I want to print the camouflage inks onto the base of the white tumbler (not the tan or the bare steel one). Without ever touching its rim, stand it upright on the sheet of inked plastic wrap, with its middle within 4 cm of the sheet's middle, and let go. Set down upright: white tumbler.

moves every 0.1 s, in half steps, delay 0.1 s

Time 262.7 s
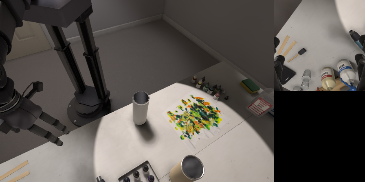C552 R429610296500600500597500474126t518426647i518574647m482574647r482426647e420548320

hold
R506500508503504496500
R516500523506510490500
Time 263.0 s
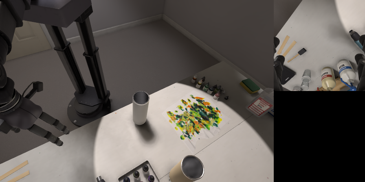C552 R429610297500600500597500474126t518426647i518574647m482574647r482426647e420548320

R526498536511514486500
R534496548515518480500
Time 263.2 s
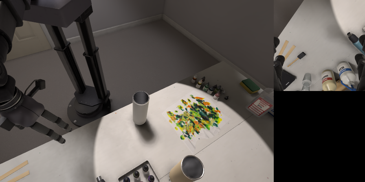C552 R431610300505600503595497470126t518426647i518574647m482574647r482426647e420548321

R541492551517522476500
R541488551517522476500
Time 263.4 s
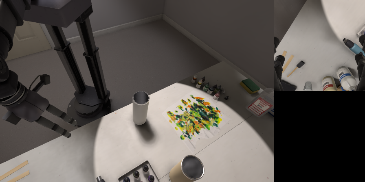C552 R436609305513599508592491462126t518426647i518574647m482574647r482426647e419548323

R543486548518522478500
R542482546518524478500
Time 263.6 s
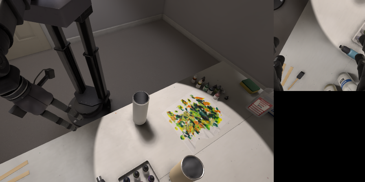C552 R440608311522597513588486454126t518426647i518574647m482574647r482426647e418548326

R543480543517524476500
R543476543517522476500
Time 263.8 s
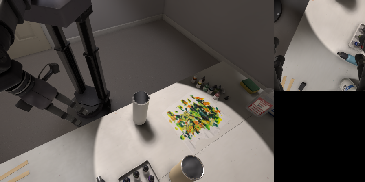C552 R445606316531593517582483445126t518426647i518574647m482574647r482426647e418548328

R542474540517522476500
R543472537517522476500
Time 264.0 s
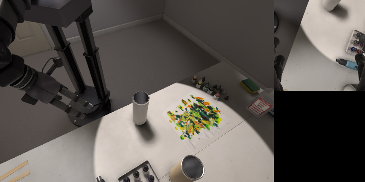C552 R450603321540589520576480438126t518426647i518574647m482574647r482426647e417548331

R540470536517522476500
R538468533517522476500
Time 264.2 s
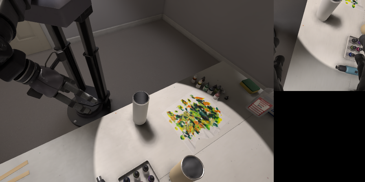C552 R455600325550584521568478430126t518426647i518574647m482574647r482426647e416548334

R537464531517522476500
R536464527517522476500
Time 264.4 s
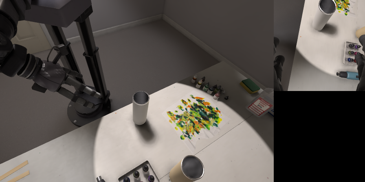C552 R459596328559578522560477423126t518426647i518574647m482574647r482426647e415548337

R535462525517522476500
R533458526517524476500
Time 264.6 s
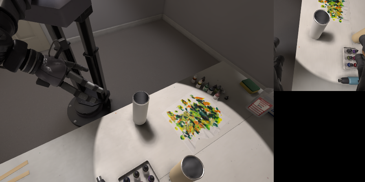C552 R464592331567571522551477417126t518426647i518574647m482574647r482426647e414548340

R529458524517522476500
R527456523517522476500
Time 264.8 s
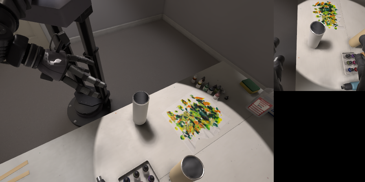C552 R467588334574564520542479412126t518426647i518574647m482574647r482426647e413548344

R526456521516522474500
R522454523517522476500
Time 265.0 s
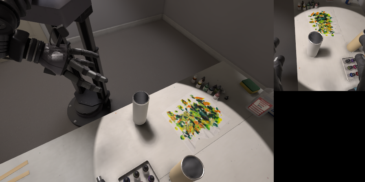C552 R470583336581556517532482407126t518426647i518574647m482574647r482426647e412548348

R519454520517522476500
R516452519515524477500
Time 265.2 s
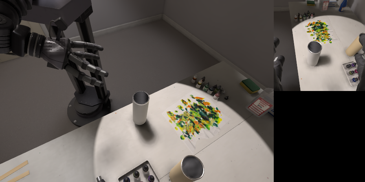C552 R473578339587548514523485404126t518426647i518574647m482574647r482426647e410549352

R513454522517524476500
R508454525517522476500
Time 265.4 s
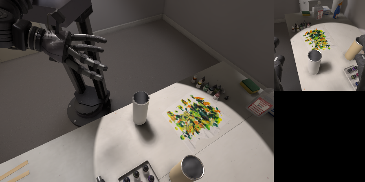C552 R474574340591541509515488402126t518426647i518574647m482574647r482426647e409548357

R503458521514520478500
R501466520511516481500
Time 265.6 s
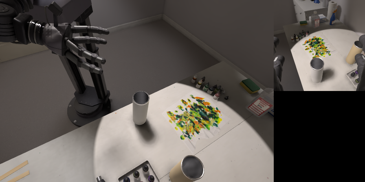C552 R475567343595531503504495400126t518426647i518574647m482574647r482426647e408548363

R500478513507510488500
hold
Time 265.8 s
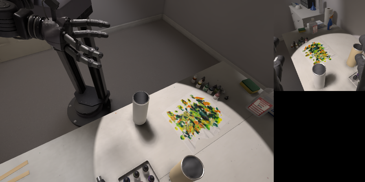C552 R475565344596527500500498400126t518426647i518574647m482574647r482426647e407548368

hold
R500500500500500500500
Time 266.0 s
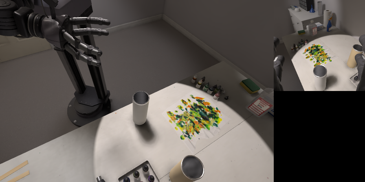C552 R475563345597524498498500400126t518426647i518574647m482574647r482426647e406548369

R500502500
R500508500e500508500
R500516500e500516500
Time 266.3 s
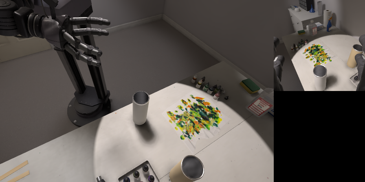C552 R475563345597525498498500400126t518426647i518574647m482574647r482426647e406548369

R500522500e498524501
R500528500e500530500
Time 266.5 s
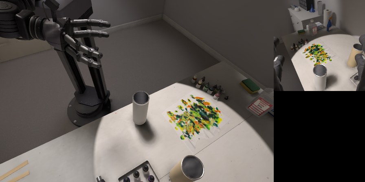C552 R475566345597524498498500400126t518426647i518574647m482574647r482426647e406550369

R500536500e500536500
R500542500e500540500
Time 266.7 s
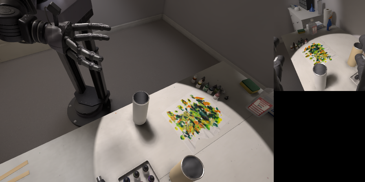C552 R475569345597524498498500400126t518426647i518574647m482574647r482426647e406553369

R500548500e500544500
R500554500e501544502
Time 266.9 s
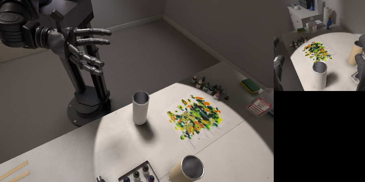C552 R475574345597524498498500400126t518426647i518574647m482574647r482426647e406557369

R500556500e503544501
R500552500e501544502
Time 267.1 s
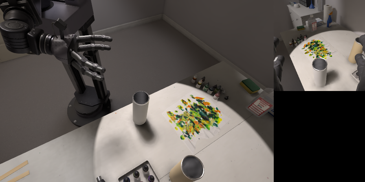C552 R475579345597526498498500400126t518426647i518574647m482574647r482426647e406562369

R500550500e500544500
R500548500e500544500
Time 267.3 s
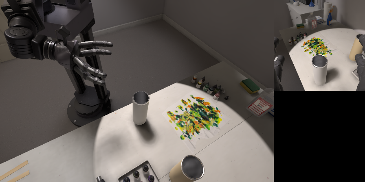C552 R475585345597526498498500400126t518426647i518574647m482574647r482426647e406567369

R500552500e500544500
R500550500e500544500
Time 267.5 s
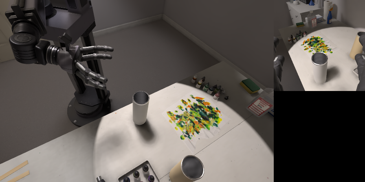C552 R475590345597526498498500400126t518426647i518574647m482574647r482426647e406572369

R500550500e500544500
R500550500e500544500
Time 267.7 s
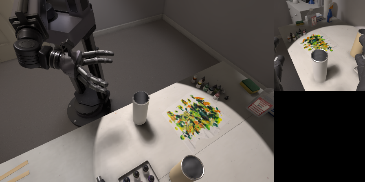C552 R475595345597526498498500400126t518426647i518574647m482574647r482426647e406577369

R500550500e500544500
R500550500e500544500
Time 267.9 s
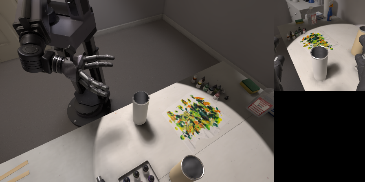C552 R475600345597526498498500400126t518426647i518574647m482574647r482426647e406582369

R500550500e500544500
R500548500e500544500
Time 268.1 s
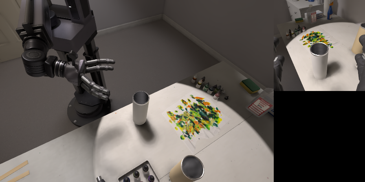C552 R475604345597526498498500400126t518426647i518574647m482574647r482426647e406587369

R500550500e500544500
R500550500e500544500
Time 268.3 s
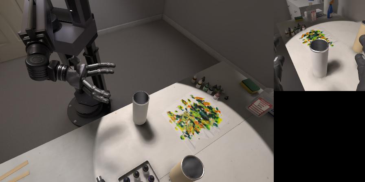C552 R475609345597526498498500400126t518426647i518574647m482574647r482426647e406592369

R500550500e500544500
R500550500e500544500
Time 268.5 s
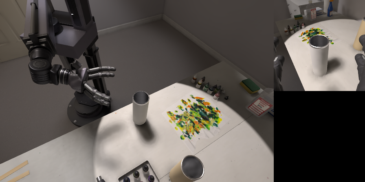C552 R475614345597526498498500400126t518426647i518574647m482574647r482426647e406597369

R500550500e500544500
R500548500e500544500
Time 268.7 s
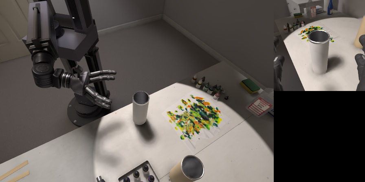C552 R475620345597526498498500400126t518426647i518574647m482574647r482426647e406602369

R500548500e500544500
R500550500e500544500
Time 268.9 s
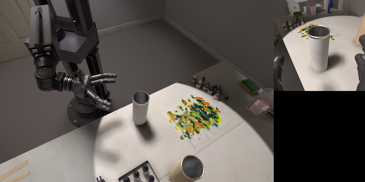C552 R475624345597526498498500400126t518426647i518574647m482574647r482426647e406607369

R500548500e500544500
R500550500e500544500
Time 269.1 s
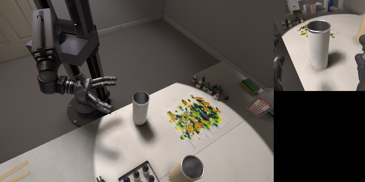C552 R475629345597526498498500400126t518426647i518574647m482574647r482426647e406612369

R500548500e500544500
R500550500e500544500
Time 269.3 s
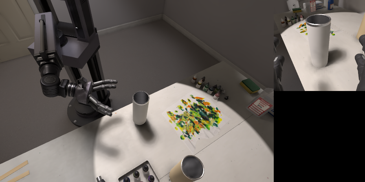C552 R475634345597526498498500400126t518426647i518574647m482574647r482426647e406617369

R500550500e500544500
R500550500e500544500
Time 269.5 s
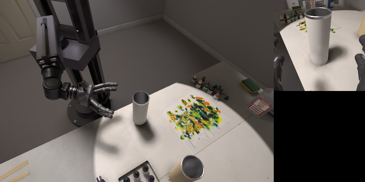C552 R475640345597526498498500400126t518426647i518574647m482574647r482426647e406622369

R500548500e500544500
R500548500e500544500
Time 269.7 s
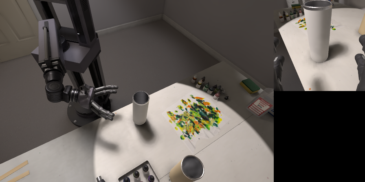C552 R475644345597526498498500400126t518426647i518574647m482574647r482426647e406627369

R500544500e498544501
R500536500e498544501
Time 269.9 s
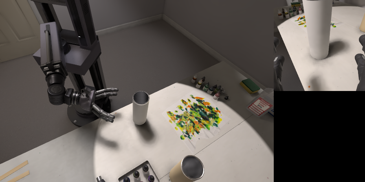C552 R475649345597526498498500400126t518426647i518574647m482574647r482426647e406632369

R500528500e498534501
R500520500e500522500
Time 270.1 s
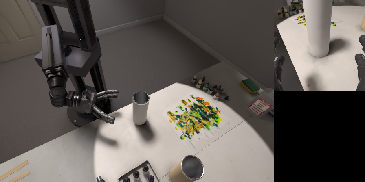C552 R475653345597524498498500400126t518426647i518574647m482574647r482426647e406637369

R500512500e500512500
hold
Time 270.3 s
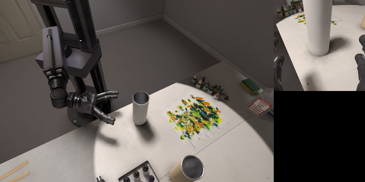C552 R475655345597524498498500400126t518426647i518574647m482574647r482426647e406640369

hold
hold
R518500500t500505500i500495500m500495500r500505500
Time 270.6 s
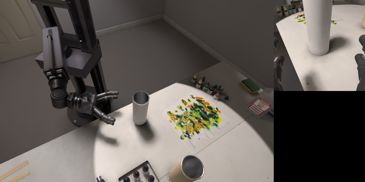C552 R475655345597524498498500400126t518426647i518574647m482574647r482426647e406640369

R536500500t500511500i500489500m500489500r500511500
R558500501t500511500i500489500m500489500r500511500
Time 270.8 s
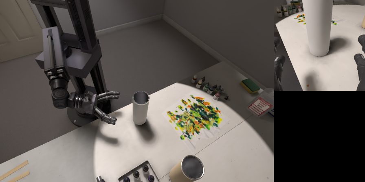C552 R478655345597524498498500400125t518430647i518570647m482570647r482430647e407640369

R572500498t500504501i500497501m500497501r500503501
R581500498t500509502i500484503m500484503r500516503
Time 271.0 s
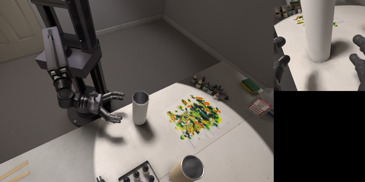C552 R485655345597524498498500400109t518437647i518563647m482563647r482437647e412640369

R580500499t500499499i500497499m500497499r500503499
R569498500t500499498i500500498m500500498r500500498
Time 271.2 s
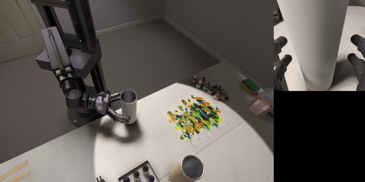C552 R493655345597524498498500400099t518441648i518556649m482556649r482444649e420640368

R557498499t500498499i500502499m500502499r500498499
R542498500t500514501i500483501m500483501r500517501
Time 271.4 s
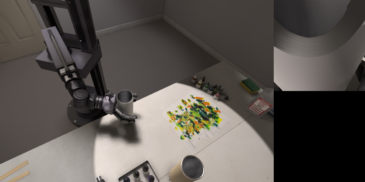C552 R501655345597524498498500400104t518438647i518558647m482558647r482442647e426640367

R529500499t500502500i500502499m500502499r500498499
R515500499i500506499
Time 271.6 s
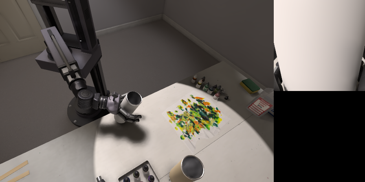C552 R505655345597524498498500400088t518446648i518550648m482550648r482450648e431640367

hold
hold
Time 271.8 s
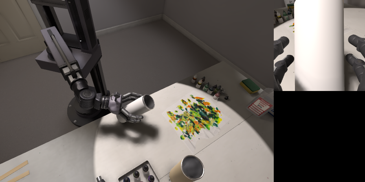C552 R506655345597524498498500400100t518441647i518558647m482558647r482442647e432640367

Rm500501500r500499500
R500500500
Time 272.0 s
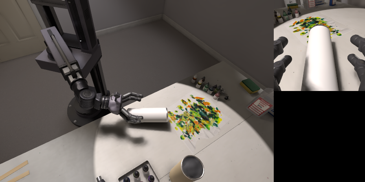C552 R506655345597524498498500400103t518440647i518559647m482560646r482440646e432640367

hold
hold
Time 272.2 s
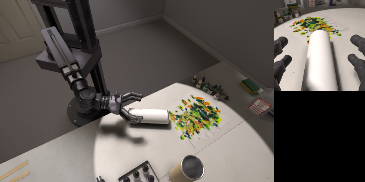C552 R506655345597524498498500400103t518440647i518560647m482560646r482440646e432640367

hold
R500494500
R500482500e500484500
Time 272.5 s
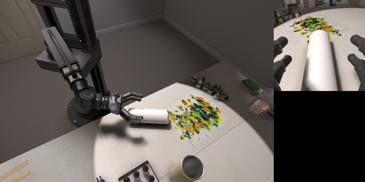C552 R506655345597524498498500400103t518440647i518560647m482560646r482440646e432640367

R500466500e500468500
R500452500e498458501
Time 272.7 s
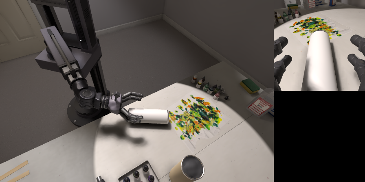C552 R506653345597524498498500400103t518440647i518560647m482560646r482440646e432638367

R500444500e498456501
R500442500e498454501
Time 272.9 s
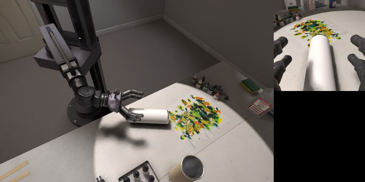C552 R506649345597524498498500400103t518440647i518560647m482560646r482440646e432634367

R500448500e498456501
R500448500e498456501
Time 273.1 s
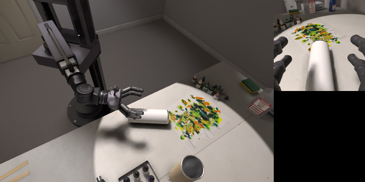C552 R506643345597523498498500400103t518440647i518560647m482560646r482440646e432629367

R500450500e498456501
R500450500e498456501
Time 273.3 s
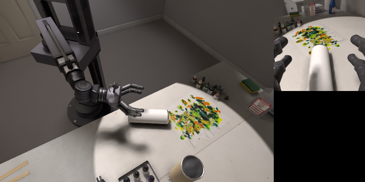C552 R506638345597523498498500400103t518440647i518560647m482560646r482440646e432624367

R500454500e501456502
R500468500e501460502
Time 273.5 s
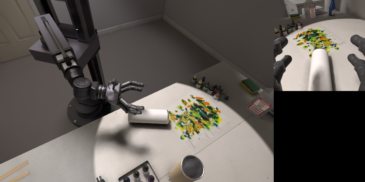C552 R506633345597523498498500400103t518440647i518560647m482560646r482440646e432619367

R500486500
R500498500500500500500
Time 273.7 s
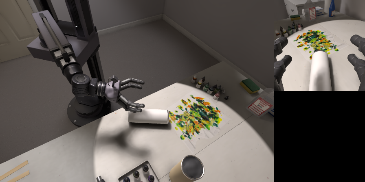C552 R506629345597524498498500400103t518440647i518560647m482560646r482440646e432614367

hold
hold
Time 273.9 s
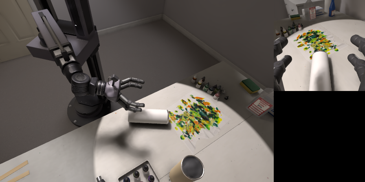C552 R506629345597524498498500400103t518440647i518560647m482560646r482440646e432614367

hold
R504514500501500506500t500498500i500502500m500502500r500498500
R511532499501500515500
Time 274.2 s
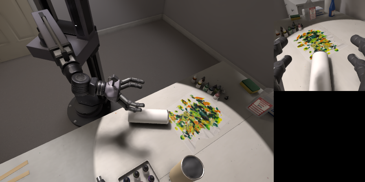C552 R506629345597524498498500400103t518440647i518560647m482560646r482440646e432614367

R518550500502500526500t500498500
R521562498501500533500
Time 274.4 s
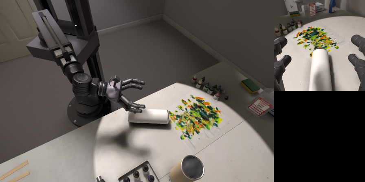C552 R507632345596529498498500400106t518439647i518561647m482561647r482439647e434614367

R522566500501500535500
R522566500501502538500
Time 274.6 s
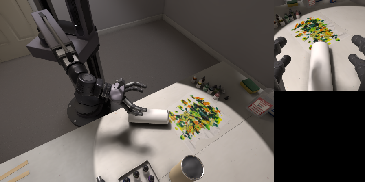C552 R509638345592540498498500400107t518438647i518561647m482562647r482438647e438614366

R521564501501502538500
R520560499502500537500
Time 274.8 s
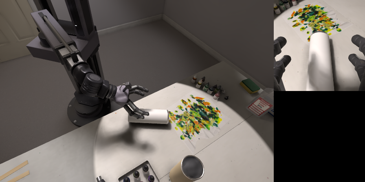C552 R511646345585552498497500400107t518438647i518561647m482562647r482438647e444614366

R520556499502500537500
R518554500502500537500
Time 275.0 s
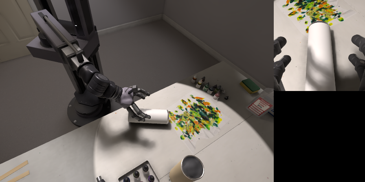C552 R513653345578563498497500400107t518438647i518561647m482562647r482438647e449614365

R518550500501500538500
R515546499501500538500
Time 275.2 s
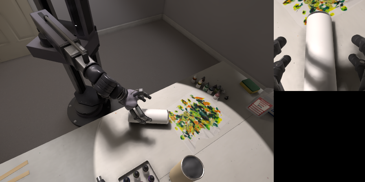C552 R515659345569573498497500400107t518438647i518561647m482562647r482438647e456614364

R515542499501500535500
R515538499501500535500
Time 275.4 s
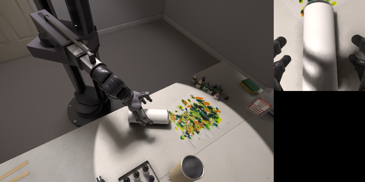C552 R516664345558582498497500400107t518438647i518561647m482562647r482438647e463614364

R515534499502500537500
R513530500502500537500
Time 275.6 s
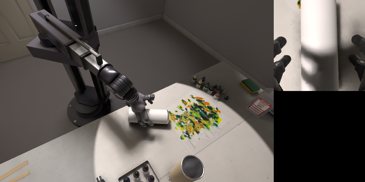C552 R518668345547588499497500400107t518438647i518561647m482562647r482438647e471614363

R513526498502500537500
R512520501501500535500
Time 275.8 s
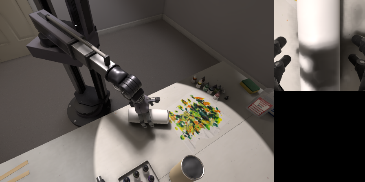C552 R519672345534594499497500400107t518438647i518561647m482562647r482438647e479614362

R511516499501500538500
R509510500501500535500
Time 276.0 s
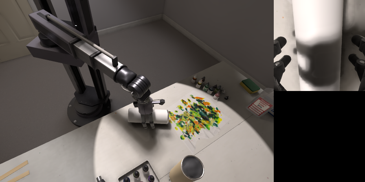C552 R520674345521598500497500400107t518438647i518561647m482562647r482438647e487614361

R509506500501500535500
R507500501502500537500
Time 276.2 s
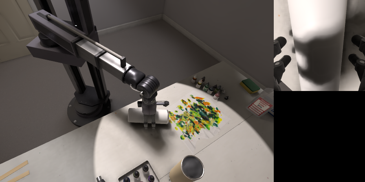C552 R520675345508600500497500400107t518438647i518561647m482562647r482438647e495614360

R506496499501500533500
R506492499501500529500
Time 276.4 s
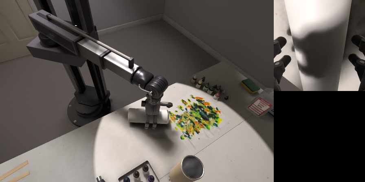C552 R521675345494600500497500400107t518438647i518561647m482562647r482438647e504614359

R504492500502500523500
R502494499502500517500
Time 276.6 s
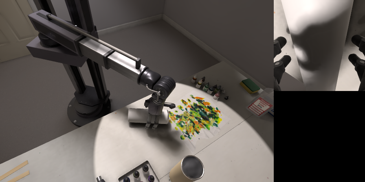C552 R521674345483599500497500400107t518438647i518561647m482562647r482438647e511614359

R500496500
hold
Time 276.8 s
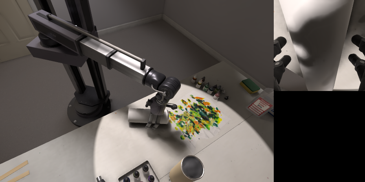C552 R521674345477597501497500400107t518438647i518561647m482562647r482438647e515614358

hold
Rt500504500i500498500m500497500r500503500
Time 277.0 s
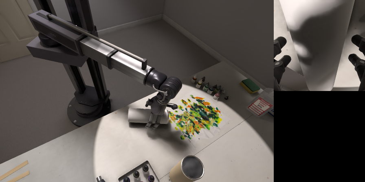C552 R521673345476597501497500400107t518438647i518561647m482562647r482438647e515614358

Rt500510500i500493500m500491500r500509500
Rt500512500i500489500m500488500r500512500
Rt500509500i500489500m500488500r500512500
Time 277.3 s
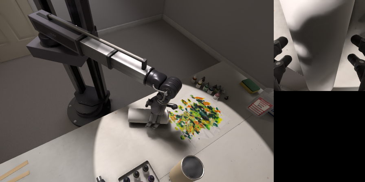C552 R521673345476597501497500400100t518443647i518559647m482558647r482442647e515614358

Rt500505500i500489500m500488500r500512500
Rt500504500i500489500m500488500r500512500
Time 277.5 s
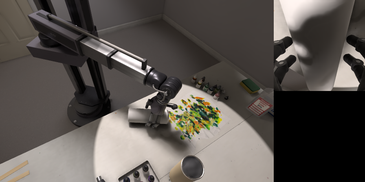C552 R521673345476597501497500400085t518450647i518551647m482550646r482450646e515614358

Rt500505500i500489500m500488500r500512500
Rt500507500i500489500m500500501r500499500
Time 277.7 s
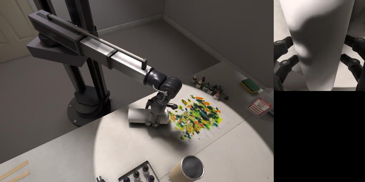C552 R521673345476597501497500400079t518452647i518546647m482545646r482455646e515614358

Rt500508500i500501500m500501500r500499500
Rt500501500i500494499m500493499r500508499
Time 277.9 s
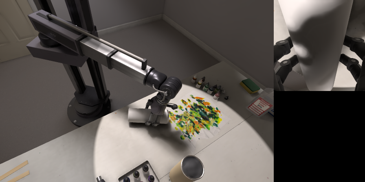C552 R521673345476597501497500400070t518455647i518541647m482542647r482456647e515614358

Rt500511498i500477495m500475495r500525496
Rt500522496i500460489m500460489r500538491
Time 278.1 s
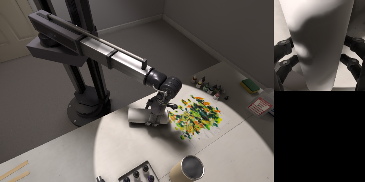C552 R521673345476597501497500400070t518457647i518542647m482543647r482456646e515614358

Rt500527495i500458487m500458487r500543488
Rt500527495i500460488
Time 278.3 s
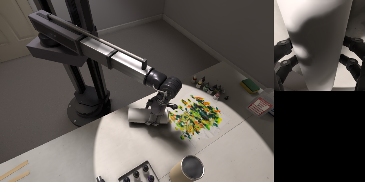C552 R521674345476597501497500400066t518457646i518539646m482540646r482457646e515614358

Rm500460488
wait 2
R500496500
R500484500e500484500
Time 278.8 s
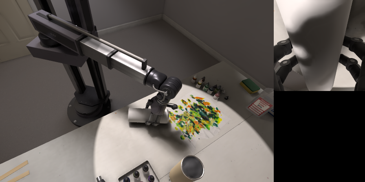C552 R521673345476597501497500400066t518457646i518539646m482539646r482457646e515614358

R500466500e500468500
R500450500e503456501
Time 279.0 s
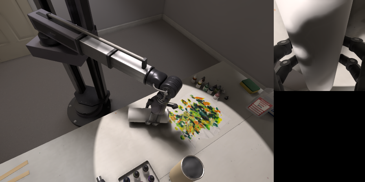C552 R521671345476597501497500400066t518457646i518539646m482540646r482457646e515612358

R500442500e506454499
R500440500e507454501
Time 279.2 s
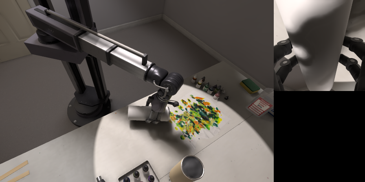C552 R521666345476597501497500400066t518457646i518539646m482540646r482457646e515608358

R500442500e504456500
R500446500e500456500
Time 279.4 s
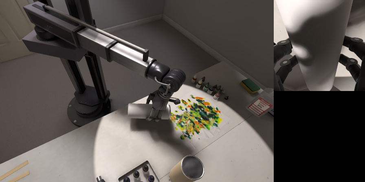C552 R521661345475597501497500400066t518457646i518539646m482540646r482457646e516602358

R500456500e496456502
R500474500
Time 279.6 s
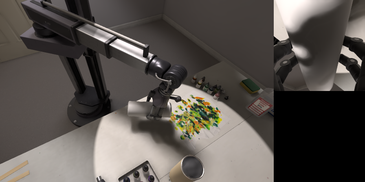C552 R521656345475597501497500400066t518457646i518539646m482540646r482457646e516598358

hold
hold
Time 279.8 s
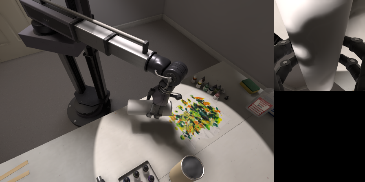C552 R521654345476597501497500400066t518457646i518539646m482540646r482457646e515594358

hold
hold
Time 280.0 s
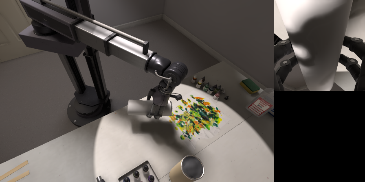C552 R521654345476597501497500400066t518457646i518539646m482540646r482457646e515594358

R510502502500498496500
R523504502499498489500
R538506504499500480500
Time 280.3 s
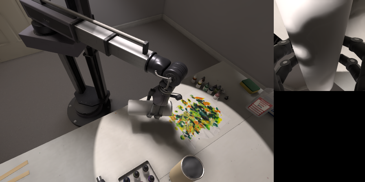C552 R522654345478597501497500400066t518457646i518539646m482540646r482457646e515594358

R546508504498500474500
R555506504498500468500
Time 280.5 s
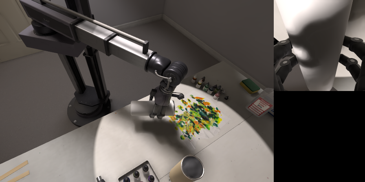C552 R526655345484599500497500400066t518457646i518539646m482540646r482457646e515594359

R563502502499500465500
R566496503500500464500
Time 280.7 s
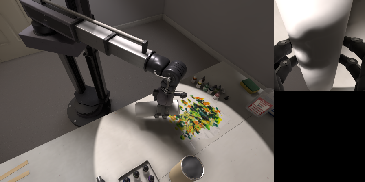C552 R532656346496600500498500400066t518457646i518539646m482540646r482457646e514594360

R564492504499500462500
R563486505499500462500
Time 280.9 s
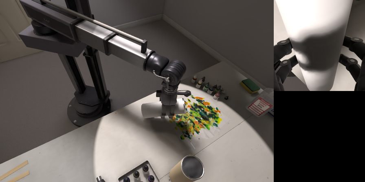C552 R540655346509600500497500400066t518457646i518539646m482540646r482457646e514594360

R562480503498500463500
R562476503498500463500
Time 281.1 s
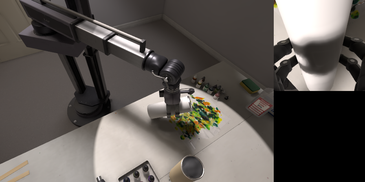C552 R547654346523597500497500400066t518457646i518539646m482540646r482457646e512594361

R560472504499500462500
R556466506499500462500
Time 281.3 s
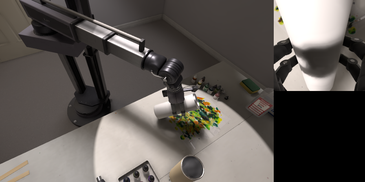C552 R554651347536593499497500400066t518457646i518539646m482540646r482457646e512594362

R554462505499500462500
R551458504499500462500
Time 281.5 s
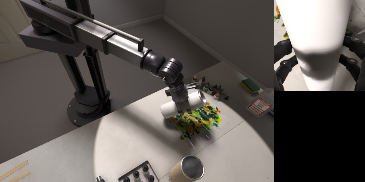C552 R561648347548587499497500400066t518457646i518539646m482540646r482457646e511594362

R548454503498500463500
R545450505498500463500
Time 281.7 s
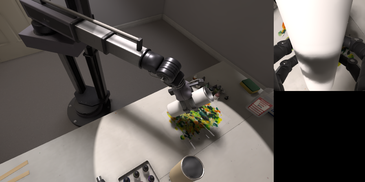C552 R567643348560580499497500400066t518457646i518539646m482540646r482457646e510594363

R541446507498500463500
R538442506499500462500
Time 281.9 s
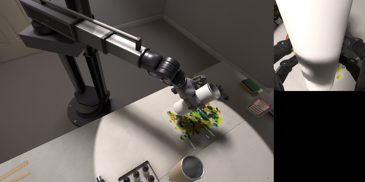C552 R572638348570571498497500400066t518457646i518539646m482540646r482457646e509594364

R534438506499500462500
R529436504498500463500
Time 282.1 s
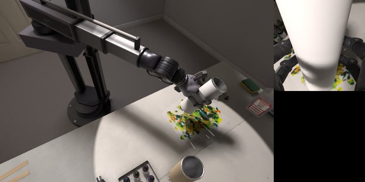C552 R577631349580561498497500400066t518457646i518539646m482539646r482457646e508594365

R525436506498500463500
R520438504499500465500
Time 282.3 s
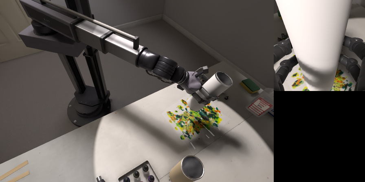C552 R581624350587549498497500400066t518457646i518539646m482539646r482457646e506594365

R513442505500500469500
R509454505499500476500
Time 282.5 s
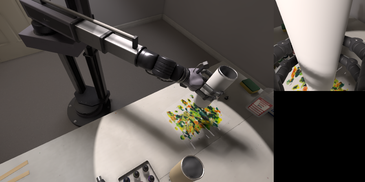C552 R583617350593538497497500400066t518457646i518539646m482539646r482457646e506594366

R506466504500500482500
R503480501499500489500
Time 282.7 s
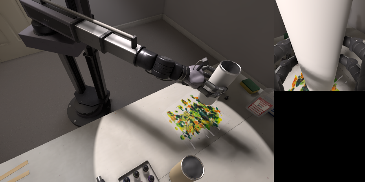C552 R584612350596529497497500400066t518457646i518539646m482540646r482457646e505594366

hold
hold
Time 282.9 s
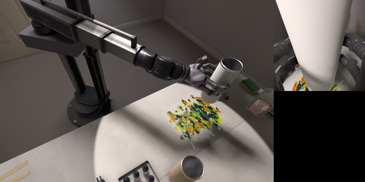C552 R585610351597525497497500400066t518457646i518539646m482540646r482457646e505594367

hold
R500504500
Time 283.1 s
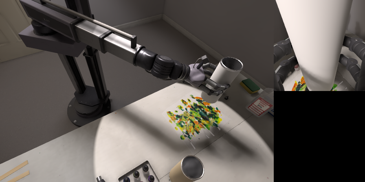C552 R585609351597525497497500400066t518457646i518539646m482539646r482457646e504594367

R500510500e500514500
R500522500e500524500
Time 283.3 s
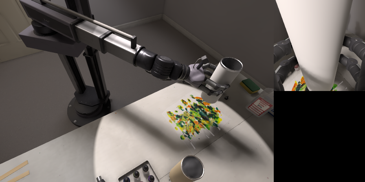C552 R585610351597525497497500400066t518457646i518539646m482540646r482457646e504594367

R500534500e500534500
R500546500e500542500
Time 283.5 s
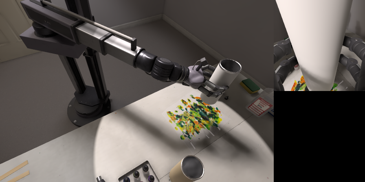C552 R585613350597525497497500400066t518457646i518539646m482540646r482457646e504596367

R501554502e502544499
R499556503e502546499
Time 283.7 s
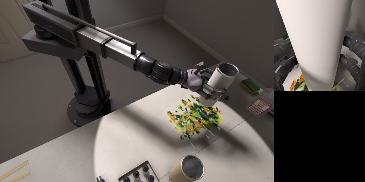C552 R585618350597525497497500400066t518457646i518539646m482540646r482457646e505601366

R498552501e500544500
R499550498e499544498
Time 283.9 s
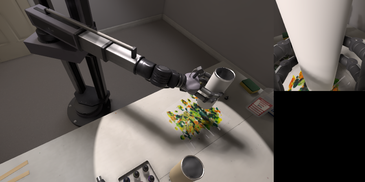C552 R585623351597526497497500400066t518457646i518539646m482539646r482457646e505606367

R500550500e501544497
R500548500e500544500
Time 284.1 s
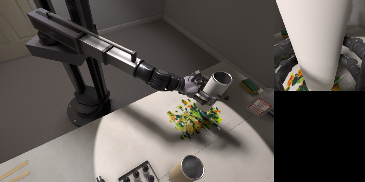C552 R585629351596526497497500400066t518457646i518539646m482540646r482457646e505611367

R498548501e500544500
R500550500e499544498
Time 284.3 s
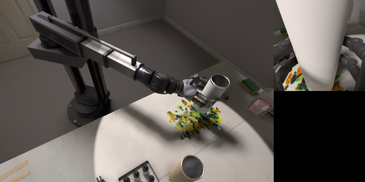C552 R585633351597526497497500400066t518457646i518539646m482540646r482457646e505616367

R500550500e502544499
R500548500e500544500
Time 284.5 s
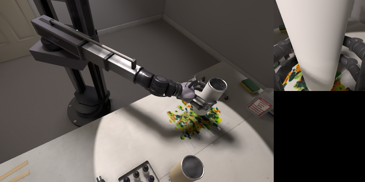C552 R585639351596526497497500400066t518457646i518539646m482540646r482457646e505621367

R500546500e499544498
R500550500e500544500
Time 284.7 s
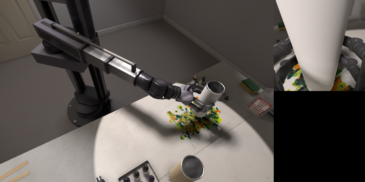C552 R585643351597526497497500400066t518457646i518539646m482539646r482457646e505626367

R500548500e500544500
R498544501e499544498
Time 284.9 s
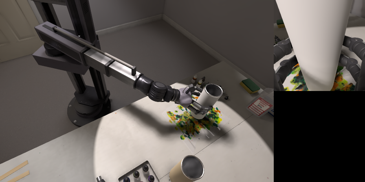C552 R585649351596526497497500400066t518457646i518539646m482540646r482457646e505631367

R498536501e497544499
R500526500e497532499
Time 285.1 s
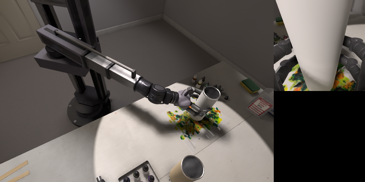C552 R585653351597525497497500400066t518457646i518539646m482539646r482457646e505636367

R500510500e499514498
hold
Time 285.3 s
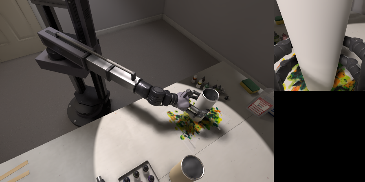C552 R585655351597524497497500400066t519457646i518539646m482540646r482457646e504640367

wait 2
Rt500523496i500466491m500465491r500538491
Rt500510499i500485498m500485498r500516498
Rt500499500i500500501m500500501r500500501
Rt500499500i500501500m500501500r500499500
Rt500498500i500501500m500501500r500499500
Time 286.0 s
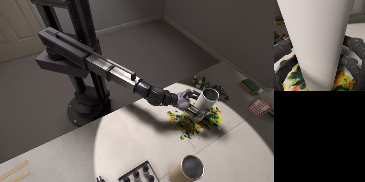C552 R585655351597524497497500400068t519456646i518540647m482541647r482456646e504640367

Rt500498500i500501500m500501500r500499500
Rt500496500i500504500m500504500r500496500
Rt500491500i500513500m500512500r500490500
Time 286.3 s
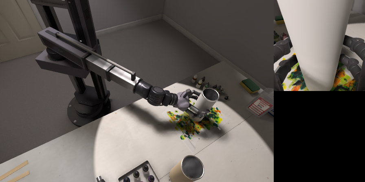C552 R585655351597524497497500400072t519454646i518542647m482542647r482454646e504640367

Rt500487500i500517500m500516500r500486500
Rm500513500
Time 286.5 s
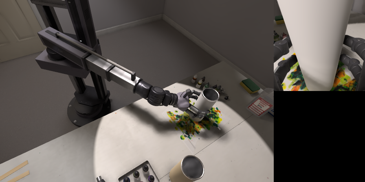C552 R585655351597524497497500400081t519450647i518546647m482547647r482450647e504640367

R500502500r500495500
hold
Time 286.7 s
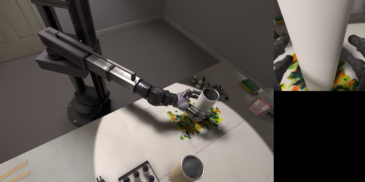C552 R585655351597524497497500400100t519441647i518557647m482557647r482441647e504640367

hold
hold
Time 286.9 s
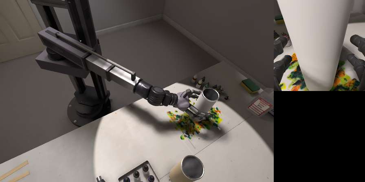C552 R585655351597525497497500400103t519440647i518559647m482559647r482440647e504640367

R500500500
R491500500
R478500500
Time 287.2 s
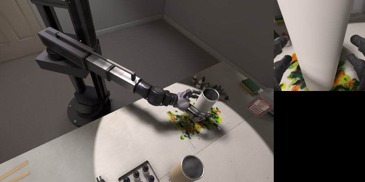C552 R585655351597525497497500400103t519440647i518559647m482559647r482440647e504640367

R461500501
R448500503
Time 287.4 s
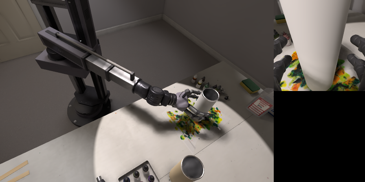C552 R582655351597525497497500400103t519440646i518559647m482559647r482440647e502640367

R435500503
R423500502
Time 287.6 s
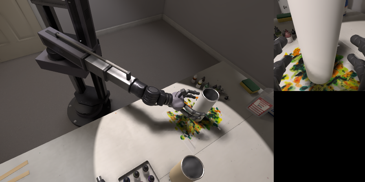C552 R577655351597525497497500400103t519440646i518559647m482559647r482440647e497640367

R417500503
R421500503
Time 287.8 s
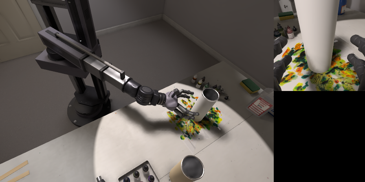C552 R569655351597525497497500400103t519440646i518559647m482559647r482440647e489640368

R430500503
R443500501
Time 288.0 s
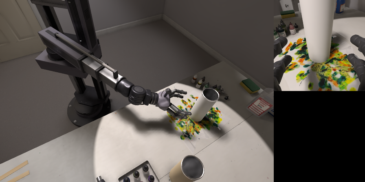C552 R560655351597525497497500400103t519440646i518559647m482559647r482440647e481640369

R467502501
R489502501
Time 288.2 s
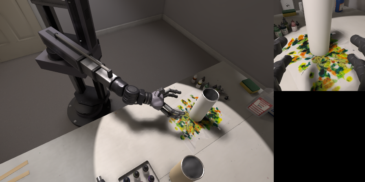C552 R554655351597524497497500400104t519440646i518559647m482559647r482440647e475640370

hold
hold
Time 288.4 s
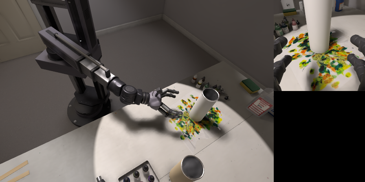C552 R552655352597525497497500400104t519440646i518559647m482559647r482440647e474640370

hold
hold
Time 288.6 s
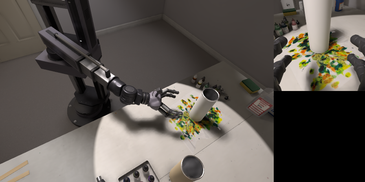C552 R552655352597525497497500400104t519440646i518559647m482559647r482440647e474640370

hold
hold
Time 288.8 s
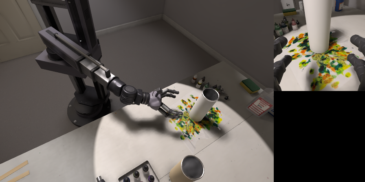C552 R552655352597525497497500400104t519440646i518559647m482559647r482440647e474640370

hold
hold
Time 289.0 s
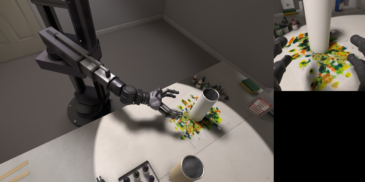C552 R552655352597525497497500400104t519440646i518559647m482559647r482440647e474640370

done
